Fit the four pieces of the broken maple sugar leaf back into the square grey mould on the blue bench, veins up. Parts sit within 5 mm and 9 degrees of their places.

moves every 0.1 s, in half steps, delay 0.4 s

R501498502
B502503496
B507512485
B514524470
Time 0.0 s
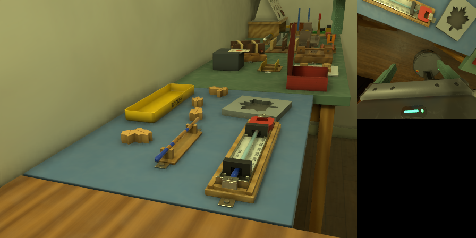C520 R584525428500600500496500600110e664431459

B521535456
B527544445
B531550438
B533552434
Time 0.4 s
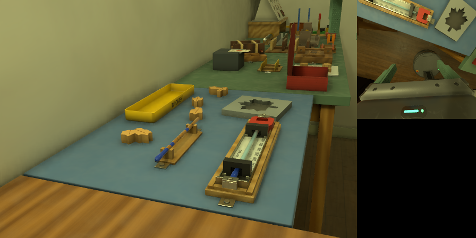C520 R582524429500600500499500600110e663431458

B533552433
B531549436
B527544444
B522536454
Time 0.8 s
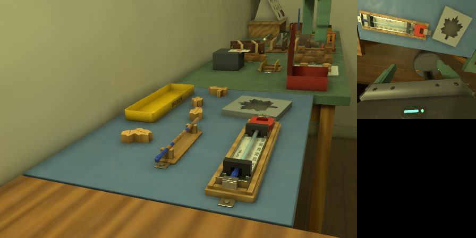C520 R564525431500600500515500599110e650431446

B516526466
B509515481
hold
hold
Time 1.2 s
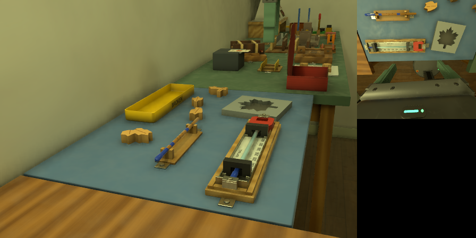C520 R545525436500600500533500594110e632431436

hold
hold
hold
hold
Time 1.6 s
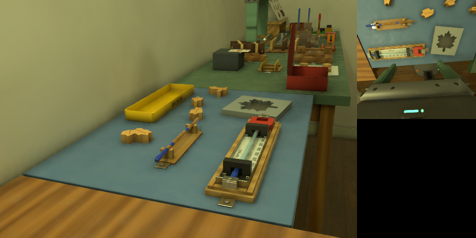C520 R540525439500600500538500593110e626431433

hold
R499506506500504500460
R494514515500510500460
R482528538500526500460
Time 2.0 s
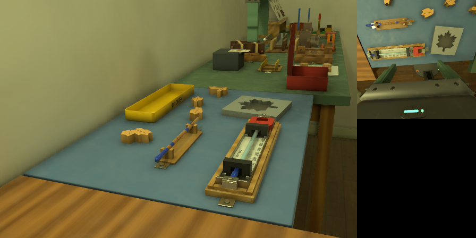C520 R540525439500600500538500593110e626431433

R468540562500542500500
R456552588500558500460
R448558604501568502472
R444566611501572502500
R443570614501574502500
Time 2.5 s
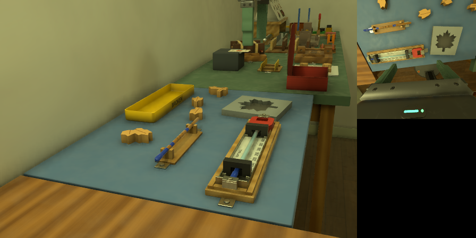C520 R538528442500600500546500589096e622432434

R443570614501572502500
R445570613501570502500
R448566604501564502500
R452562593501556502500
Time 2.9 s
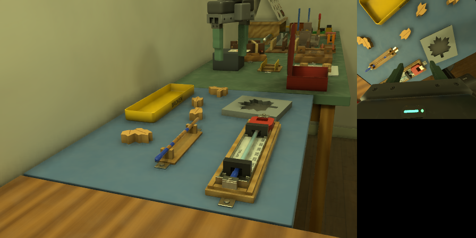C520 R528541463501600500582500557070e606439441

R465554568501542502500
R479544543501528502500
R491530520501514502500
R498518507
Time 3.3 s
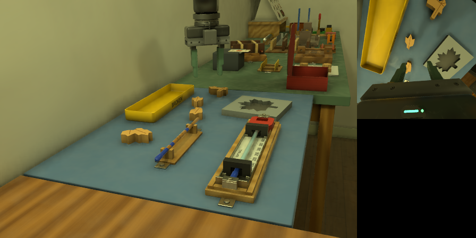C520 R516556487501600500600499509047e589452453

R500508500
hold
hold
hold
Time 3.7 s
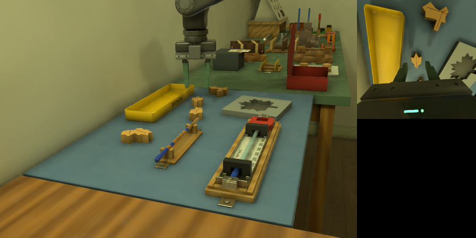C520 R510566498500600500599500486046e581461460

hold
hold
R503496497
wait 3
R503512500
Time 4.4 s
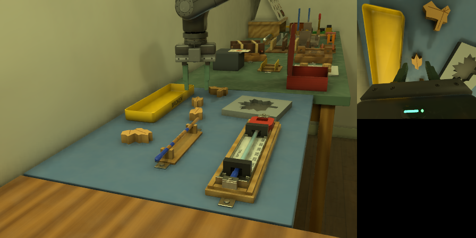C520 R510567498500600500599500486046e580461460

R503526500498502501500
R502532499
R502530499
R503524497
R503516500
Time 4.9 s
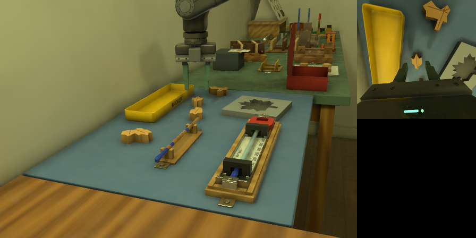C520 R510568498500600500599500486046e580461460

R502508499
hold
R502498499
hold
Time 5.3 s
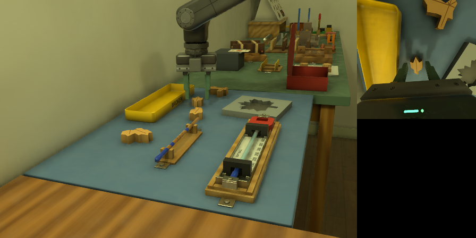C520 R510575498500600499599500485046e578464461

R503498500500500500479
hold
hold
hold
hold
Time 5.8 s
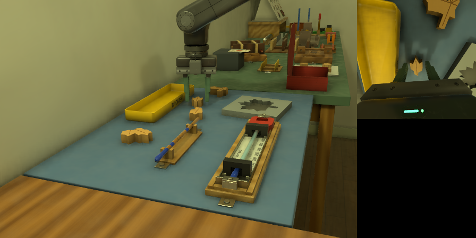C520 R510576498500600499599500485046e577465461

hold
R500496500
R500486500500500500492
R503474500
R506458498501498502500
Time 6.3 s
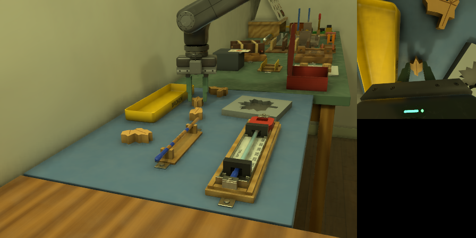C520 R510576498500600499599500485032e577465461

R510448497500492500500
R525446490502476499500
R543454483500458500500
R564468474500440500500
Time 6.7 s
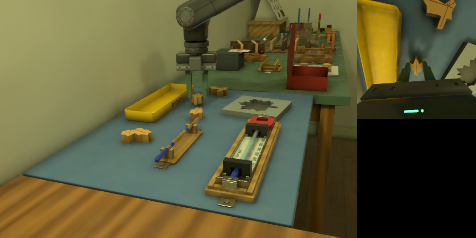C520 R511572498500600500599500485032e578463461

R576484469500428500500
R581496467500420500500
R583502466499418498500
R579512467500424497500
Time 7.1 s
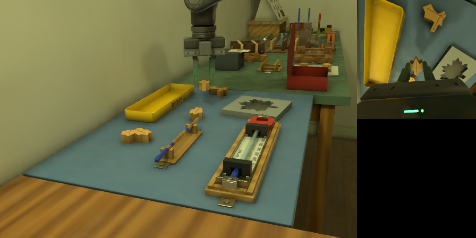C520 R517562495500600500600500509032e585456458

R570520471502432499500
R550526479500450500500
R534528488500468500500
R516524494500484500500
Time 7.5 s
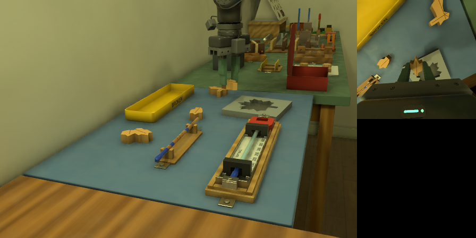C520 R534562488500600500578500563032e597446454

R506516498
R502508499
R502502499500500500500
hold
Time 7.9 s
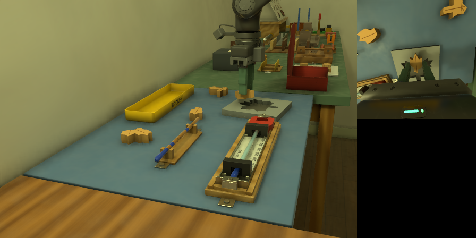C520 R544568484500600500553500585024e601443452

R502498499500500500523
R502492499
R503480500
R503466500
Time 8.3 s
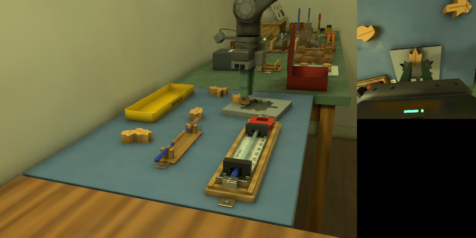C520 R544569484500600500553500585024e600444452

R500460500
R489464506500504500500
R480478514502510499500
R471490518502514499500
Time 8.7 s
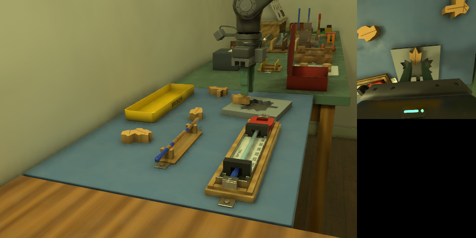C520 R544567484500600500553500585034e601443452

R468496518503514500500
R480498514501510502500
R492498506
hold
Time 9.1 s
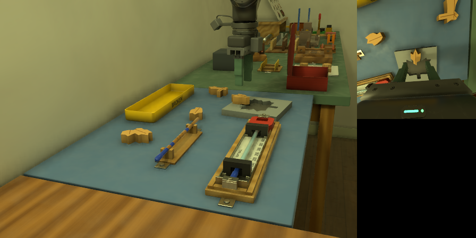C520 R541560486500600501557499582047e603442451

hold
R502512499
R502524499
R503532500
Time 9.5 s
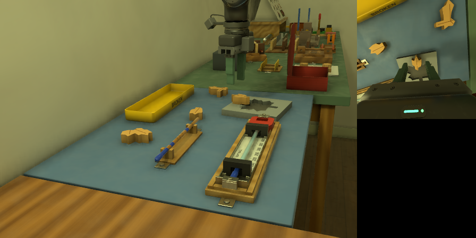C520 R537560488500600501561499579047e600444453

R501532502
R501528502
R502522499
R502516499
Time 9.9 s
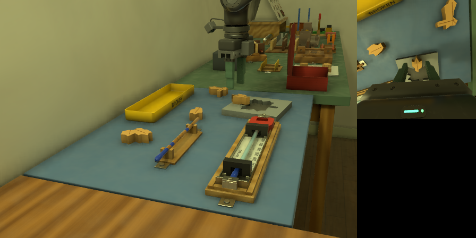C520 R537564488500600501561499579047e599445453

R502512499
hold
hold
hold
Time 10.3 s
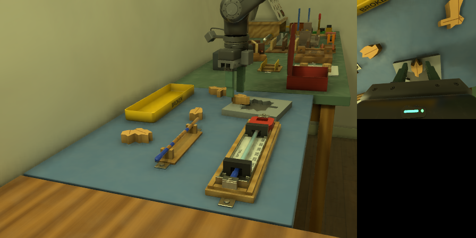C520 R537570488500600501561499579047e595447454

R503498500498500501477
hold
hold
hold
hold
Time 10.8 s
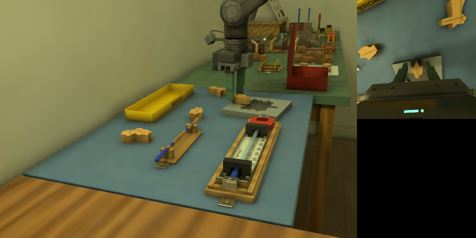C520 R537571488500600501561499579047e594448454

hold
R502492499
R502482499501500502490
R500470500
R503460500
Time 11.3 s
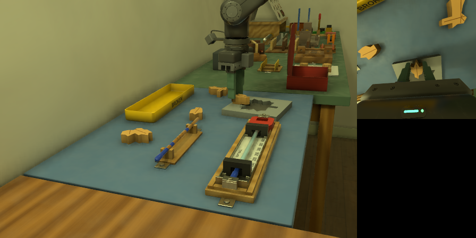C520 R537571489500600501561500579032e594448455

R506460498499498498500
R514470491499492498500
R521488488499486498500
R523508487500486500500
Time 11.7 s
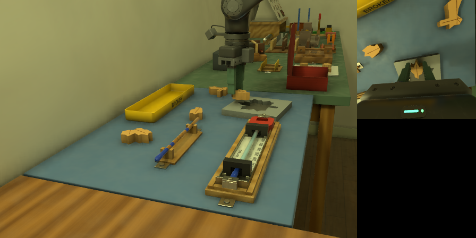C520 R537567488499600501561500579032e597446454

R517524489500490500500
R508532494
R503528497
R503520500
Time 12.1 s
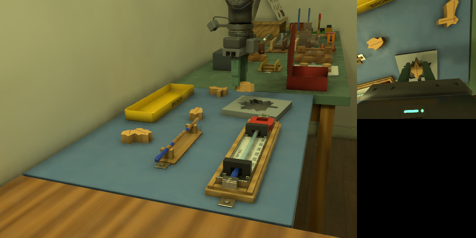C520 R540562487500600500556500583032e601443452

R503512500
hold
hold
hold
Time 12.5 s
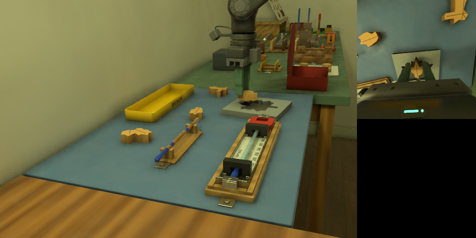C520 R541568486500600500553500585032e599444453

R502500499500498500500
R503502497
R503506497
R503508500
R501506502
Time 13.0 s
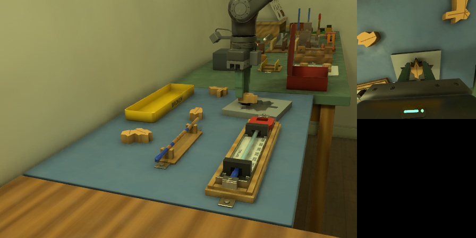C520 R541569486500600500553500585032e598445453

hold
R502498499
hold
R502500499
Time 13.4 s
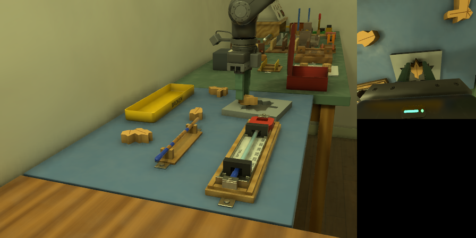C520 R541571486500600500552500585032e597446453

R502506499
R502512499
hold
R503502500
hold
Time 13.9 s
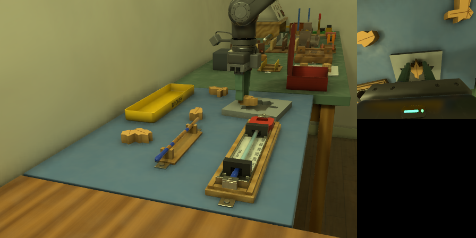C520 R541571486500600500552500585032e597446453

hold
R502498499500500500540
R502498499500500500540
R500498500500498500540
R501498502500498500540
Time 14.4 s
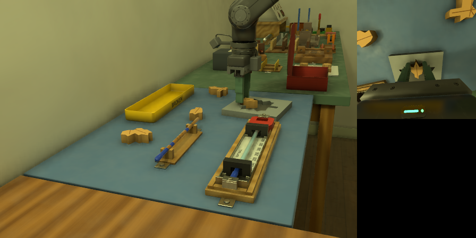C520 R541573486500600500552500585032e596447453

R503500500500500500534
hold
hold
R502498499
hold
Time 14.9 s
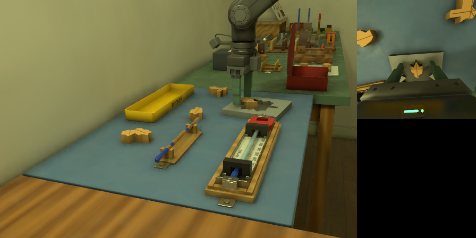C520 R541573486500600500551500586072e596447453

hold
R502496499
R502486499
R500476500
R499464498500502500500
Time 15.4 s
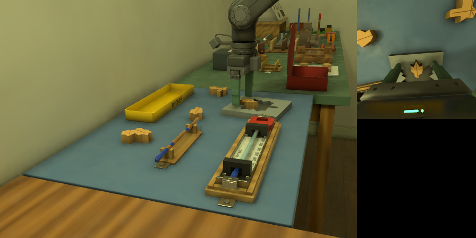C520 R541573486500600500552500586084e596447453

R492460494500504500500
R474470478500510500500
R451486460500520500500
R426496442500530500500
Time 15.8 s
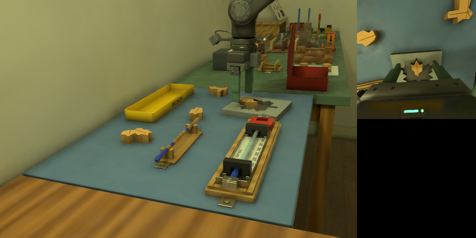C520 R541570485500600500552500586084e597445453

R408498428500538500500
R397498419498544501500
R395498416498548501500
R395498416498548501500
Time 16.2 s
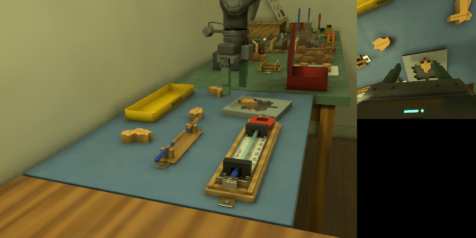C520 R533565479500600500561500579084e597445450

R394500419500548500500
R394500419500550500500
R396498417500552503500
R403498422500550503500
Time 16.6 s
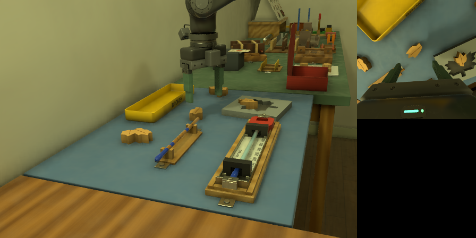C520 R510564462501600500584500555084e586453442

R409500430498546501500
R431506448498536501500
R456508466500524503500
R479506484500514503500
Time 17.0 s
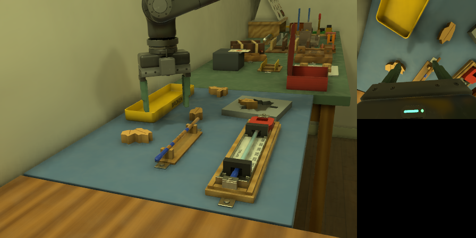C520 R487564445501600500598499520084e572466434

R493506495
hold
hold
hold
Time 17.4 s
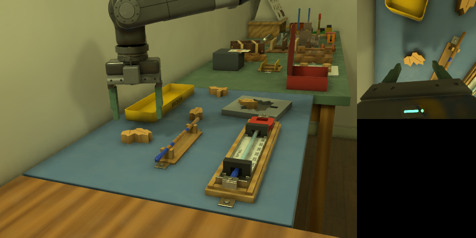C520 R474566434500600500600500496084e563480427

hold
hold
hold
R503498503
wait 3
R501512502
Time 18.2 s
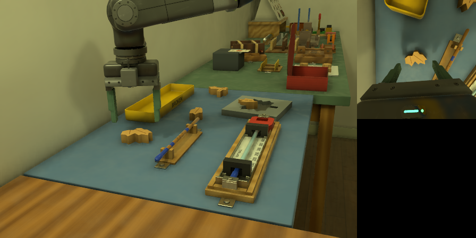C520 R473567434500600500600500495084e562482427

R501524502
R503532500
R502530499
R502524499
R503516500
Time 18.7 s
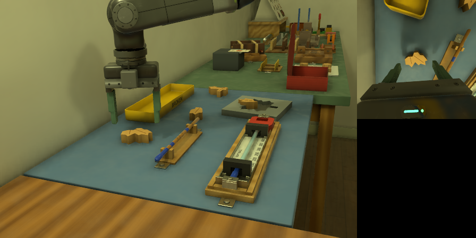C520 R473569434500600500600500495084e562482427

hold
hold
hold
R501498502500500500479
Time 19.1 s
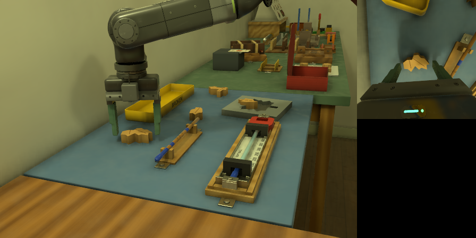C520 R473575434500600500600500495084e560485427

hold
hold
hold
hold
hold
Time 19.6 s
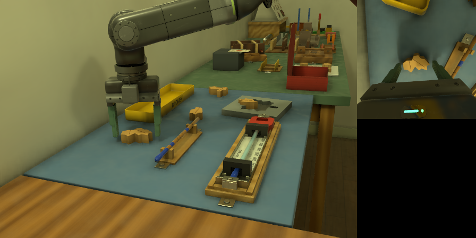C520 R473576434500600500600500495084e560486427

R504492502500500500492
R504480502
R505464503500498500500
R509450505500494500500
R521444513500480500500
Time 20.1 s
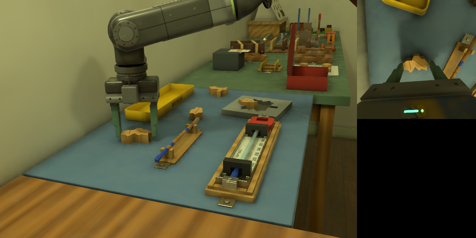C520 R473576434500600500600500495070e560486427

R543446527500462500500
R564460543500442500500
R581476555500426500500
R594492560500416500500
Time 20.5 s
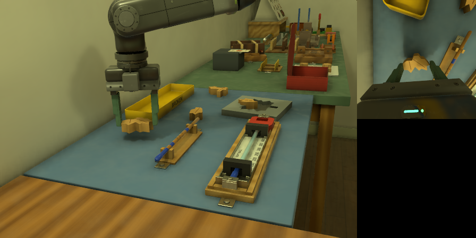C520 R474568435500600500600500499070e562482427

R599496564500410500500
R599498564500410500500
R599498567502410499500
R599498567502412499500
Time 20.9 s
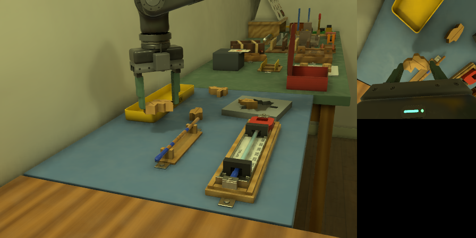C520 R488561444500600500590500544070e571467432

R599496564502412499500
R599498564502414499500
R599498564502414499500
R597498565499416498500
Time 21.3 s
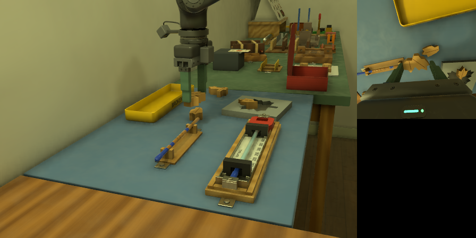C520 R509561458499600500543500591070e584454438

R597498565499416498500
R594502560502420499500
R587508555503428500500
R571516545500442500500
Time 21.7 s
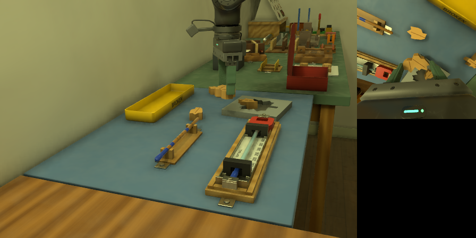C520 R531561472500600500480500598070e596445445

R549522532500460500500
R528522518502476499500
R514518507
R504510499500498500500
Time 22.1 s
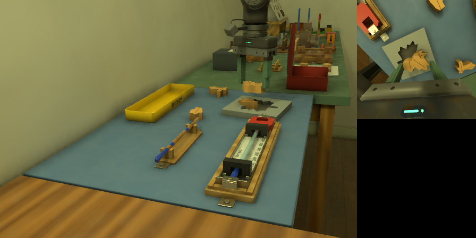C520 R550562484500600500431500572070e607440450

R502504499
hold
hold
hold
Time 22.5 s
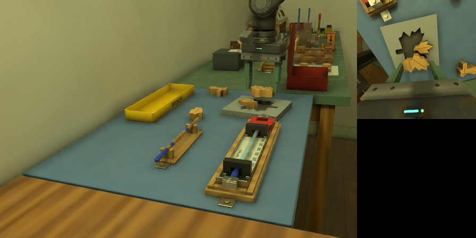C520 R555567488501600500421500561070e607440453

hold
hold
R502498496
hold
R500498497
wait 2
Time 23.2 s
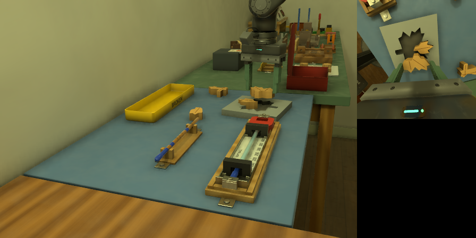C520 R555567488500600500421500561070e607440453

R502506499
R503512497
R500514497
R499514496
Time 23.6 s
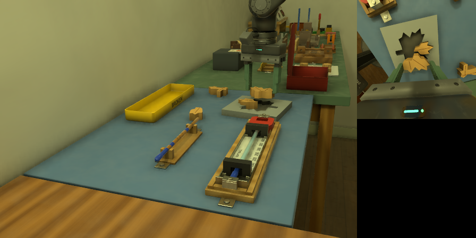C520 R555567487500600500421500561070e607440453

R500512497
R502512499
R501514502
R503514500
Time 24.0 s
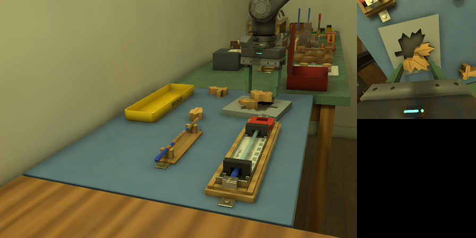C520 R555570487500600500421500561070e605441454

R502508499
hold
hold
hold
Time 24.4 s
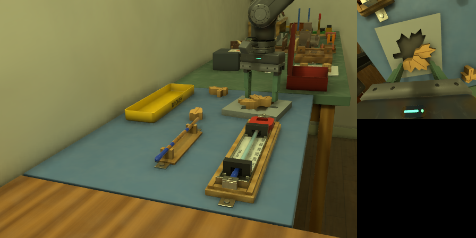C520 R554573487500600500421500561070e603442454

R503498500500498500510
hold
hold
hold
hold
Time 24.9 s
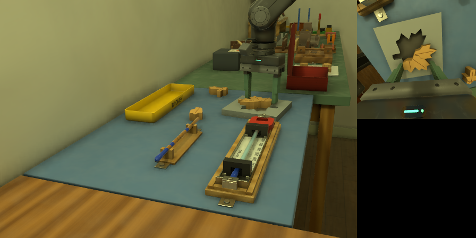C520 R554574487500600500421500561070e602443454

hold
R500494500
R500482500
R501470502
R501460502500502500500
R495462509500508500500
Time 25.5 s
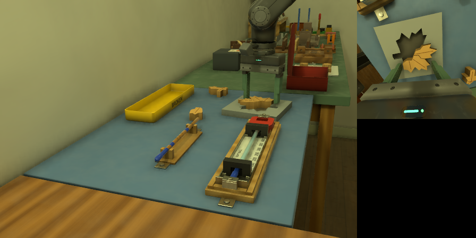C520 R555574487500600500420500561080e602443454

R482472525500516500500
R464484548500526500500
R448492569500536500500
R438498585500544500500
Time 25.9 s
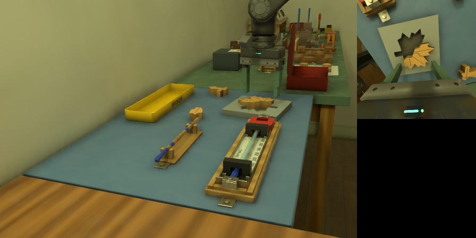C520 R554569487500600500421500561080e605441453

R431500595500550500500
R432500594501550502500
R438500585501546502500
R451504566501536502500
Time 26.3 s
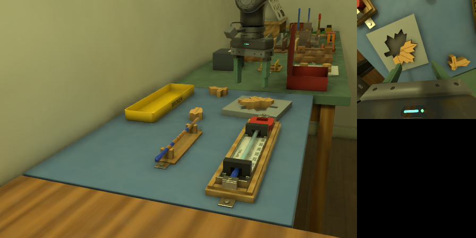C520 R547564497500600500433500575080e603443458

R466508546501524502500
R482508525500512500500
R492506509500504500500
R498506501
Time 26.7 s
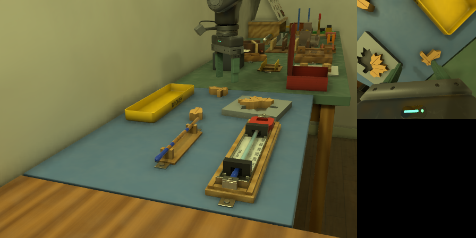C520 R532565517500600499464501593080e592454469

hold
hold
hold
R503510497
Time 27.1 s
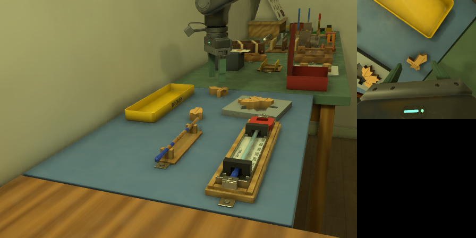C520 R527567524500600499476501597080e588459473

R503522497
R502530499
R502530499
R502526499
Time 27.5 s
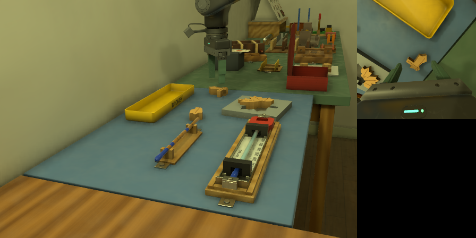C520 R527567524500600499475501597080e588460473

R502516499
R502508499
hold
hold
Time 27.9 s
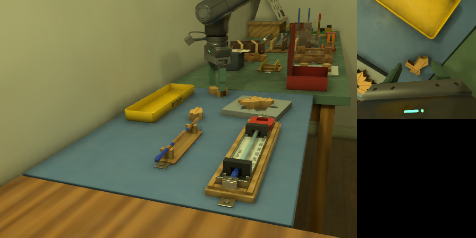C520 R527574524500600499475501597080e586462475

hold
R502498499501502502479
hold
R502498499500500500500
hold
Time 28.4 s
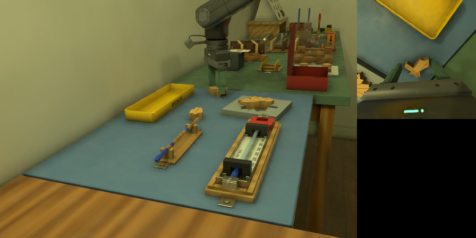C520 R527576524500600499475501597080e585463475

hold
hold
R502492499500500500491
R502482499
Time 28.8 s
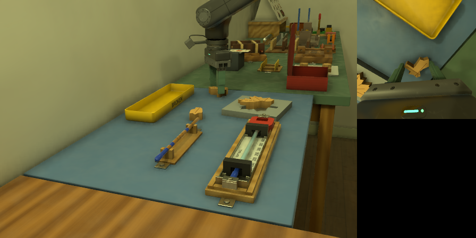C520 R527576524500600500476500597065e585463475

R503466497500498500500
R505452493500494500500
R513444479500484500500
R523448458500468500500
R535460435500450500500
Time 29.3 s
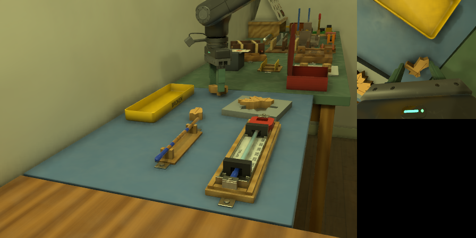C520 R527573524500600500476500597065e585462475

R545478416502434499500
R551490404500422500500
R554496399500418500500
R555498400500416500500
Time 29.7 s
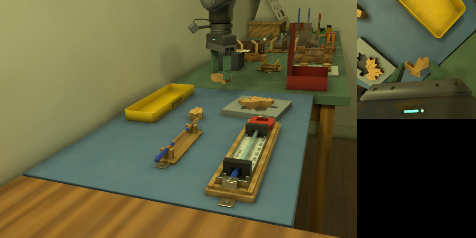C520 R531563518500600500459500591065e591455470

R555500400500414500500
R552504403499416498500
R550510410499422498500
R540516429499438498500
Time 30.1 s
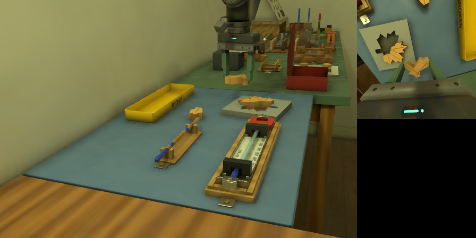C520 R541561497500600500416500554065e600445459

R528520452500458500500
R517522473500474500500
R508518488
R503512497
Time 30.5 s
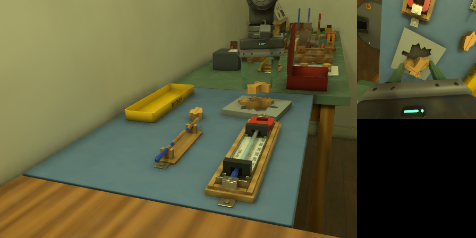C520 R552563477500600500400500496065e609438448

R500504500498500501500
hold
R503498500
R503498500
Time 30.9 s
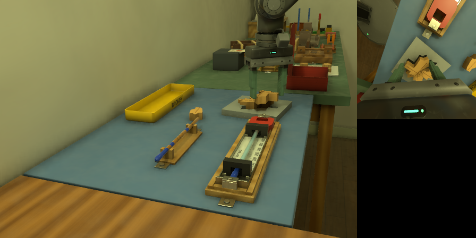C520 R555567472500600500402500480065e609438445

R503502500
R502508499
R503514500
R503514503
R501512504
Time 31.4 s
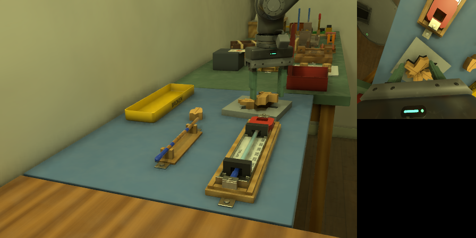C520 R555567472500600500402500480065e608438446

R501512502
R503512500
R503514500
R502512499
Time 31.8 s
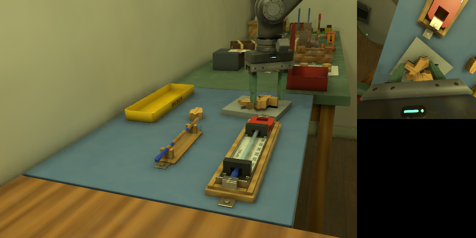C520 R555570472500600500402500480065e606439446

hold
hold
hold
R503498500500500500510
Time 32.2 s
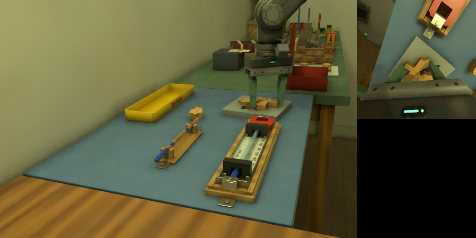C520 R555573473500600500402500480065e604440447

R503498500500500500507
hold
hold
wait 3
R500500500
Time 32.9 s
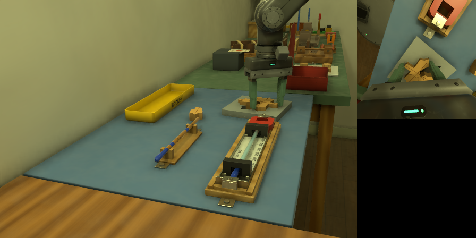C520 R555574472500600500402500480065e603441447

R500494500
R503482500
R502466499
R499454498
R486452496500502500500
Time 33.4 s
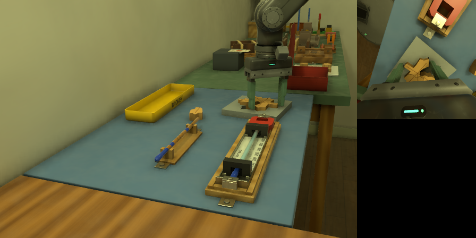C520 R555574472500600500402500480072e603441447

R467458494500506500500
R437472490500512500500
R409486484500518500500
R391496481500522500500
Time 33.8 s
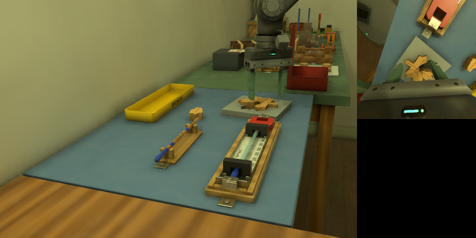C520 R554566472500600500402500480072e608438446

R381500478500524500500
R384500479500526500500
R391500481500524500500
R413498486501520502500
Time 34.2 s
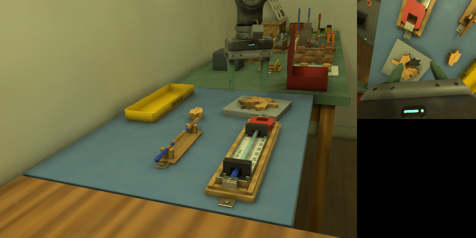C520 R538561470500600500400500491072e604440444

R441498489500514503500
R469498494500508503500
R487498497
R497498500
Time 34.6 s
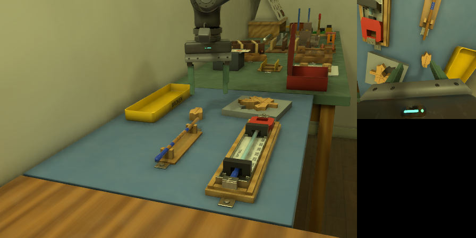C520 R514562466501600500400501509072e589450443

hold
hold
hold
hold
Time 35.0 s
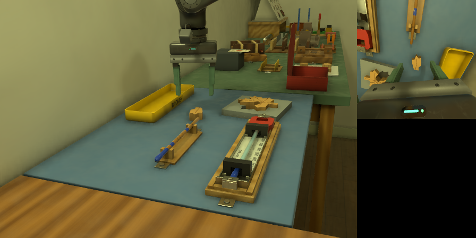C520 R507561465500600500401500514072e584455442

R504498502
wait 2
R501498502
hold
R503502500500502500475
R503514500
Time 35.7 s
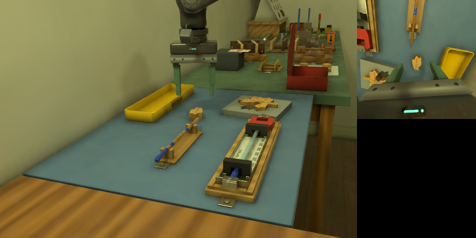C520 R507562465500600500401500514072e584455442

R503526500
R500536500
R501540502
R503540500
R503534500
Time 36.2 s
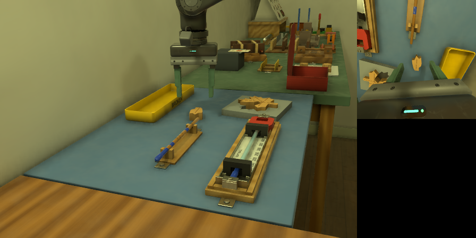C520 R507564465500600500401500515058e583455442

R502526499
R503516500
R503508500
hold
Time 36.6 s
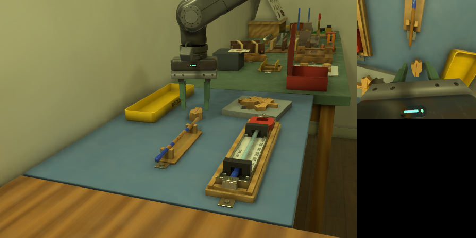C520 R507572465500600500401500515047e580458443

hold
hold
R503498500500500500479
hold
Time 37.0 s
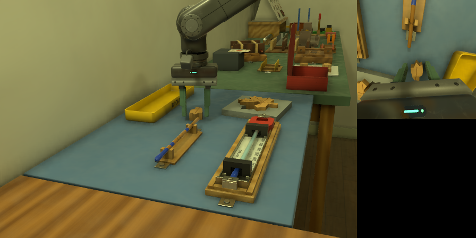C520 R507576465500600500401500515047e578460443

hold
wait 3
R501492502
R501480502500500500492
R504464502
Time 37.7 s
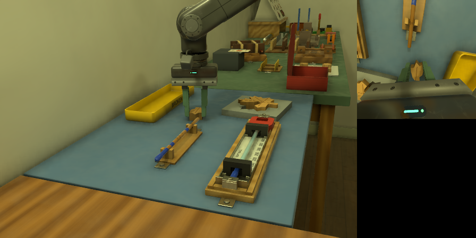C520 R507576465500600500401500515032e578460443

R510448502500506500500
R525444505500518500500
R546448512500536500500
R569462518500556500500
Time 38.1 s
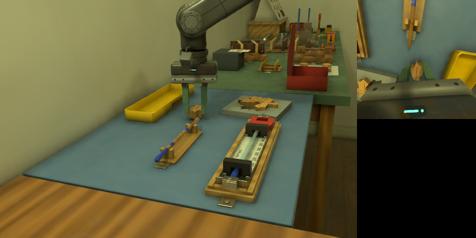C520 R507573465500600500401500515032e578460443

R590480525500572500500
R597496527500580500500
R594508526500578500500
R579516521499566498500
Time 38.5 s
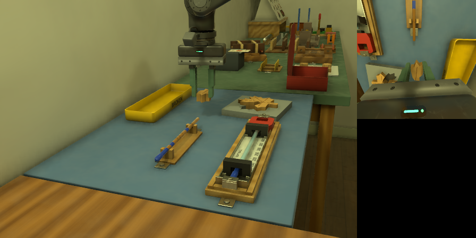C520 R514562467500600500406500534032e586453443

R555522514499546498500
R533524509500528500500
R515518503
R506510501
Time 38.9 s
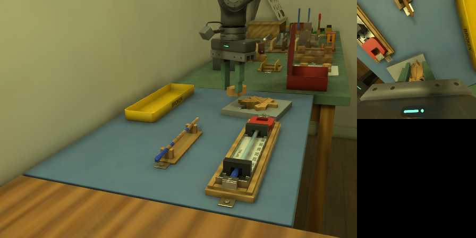C520 R534563472500600500439500579032e598444445

hold
R502500499500500500500
hold
hold
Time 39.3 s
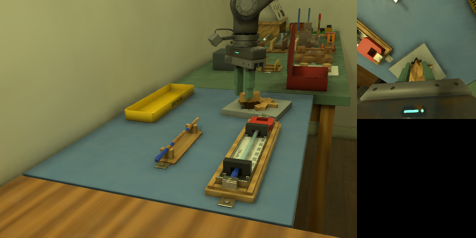C520 R540567474500600500454500589032e600443447

hold
R503504500
R503512500
R503514500500502500500
R506514501
R506512501
R504512502
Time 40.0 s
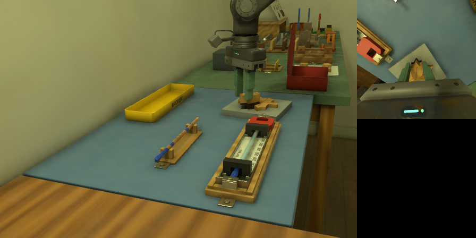C520 R540568473500600500454500589032e599443447

R503512500
R502514499
hold
R500502500
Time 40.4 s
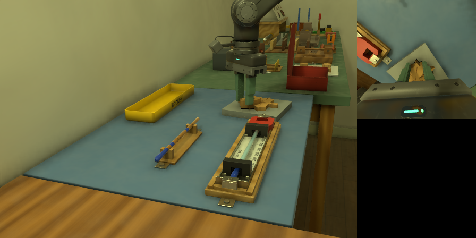C520 R540571474500600500455500589032e598444447

hold
hold
R503498500500500500510
R503498500500500500509
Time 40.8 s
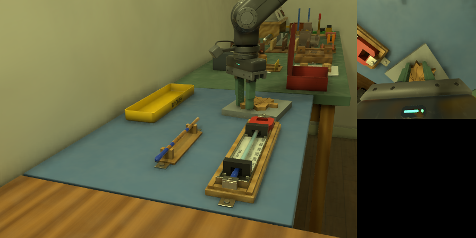C520 R540574474500600500455500589032e596446447

hold
hold
hold
R502488499
R502474499
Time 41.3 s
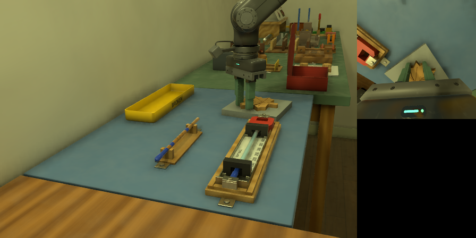C520 R540574474500600500455500589040e596446447

R503454500
R503440500
R503428500
R502424499
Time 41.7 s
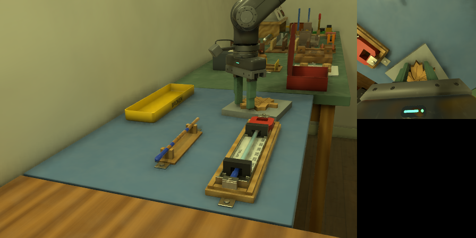C520 R540572474500600500455500589041e596445447

R500426500
R500434500
R503448500
R503466500
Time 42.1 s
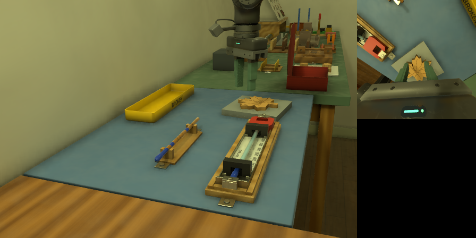C520 R541559474500600500455500589041e604441446

R503482500
hold
hold
R502500499
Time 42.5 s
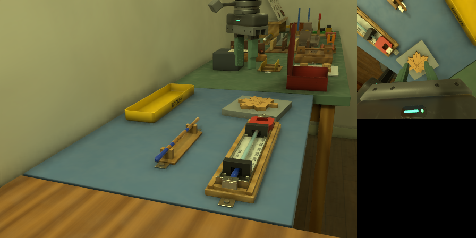C520 R541546474500600500455500589041e612437445

hold
hold
hold
R502500499
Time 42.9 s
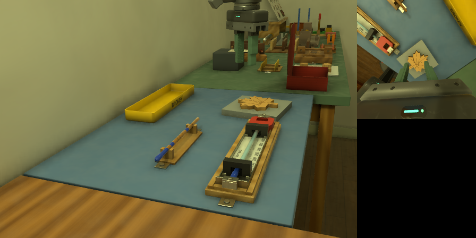C520 R541545474500600500455500589041e613436444

hold
hold
hold
hold
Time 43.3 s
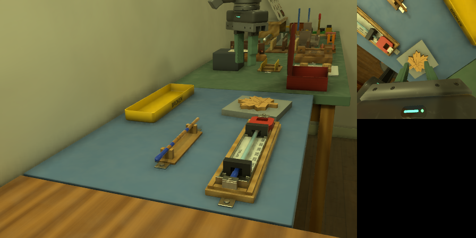C520 R540545474500600500455500589041e612436444

hold
hold
hold
hold
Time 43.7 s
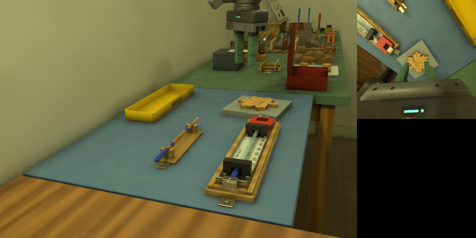C520 R540545474500600500455500589041e612436444

done
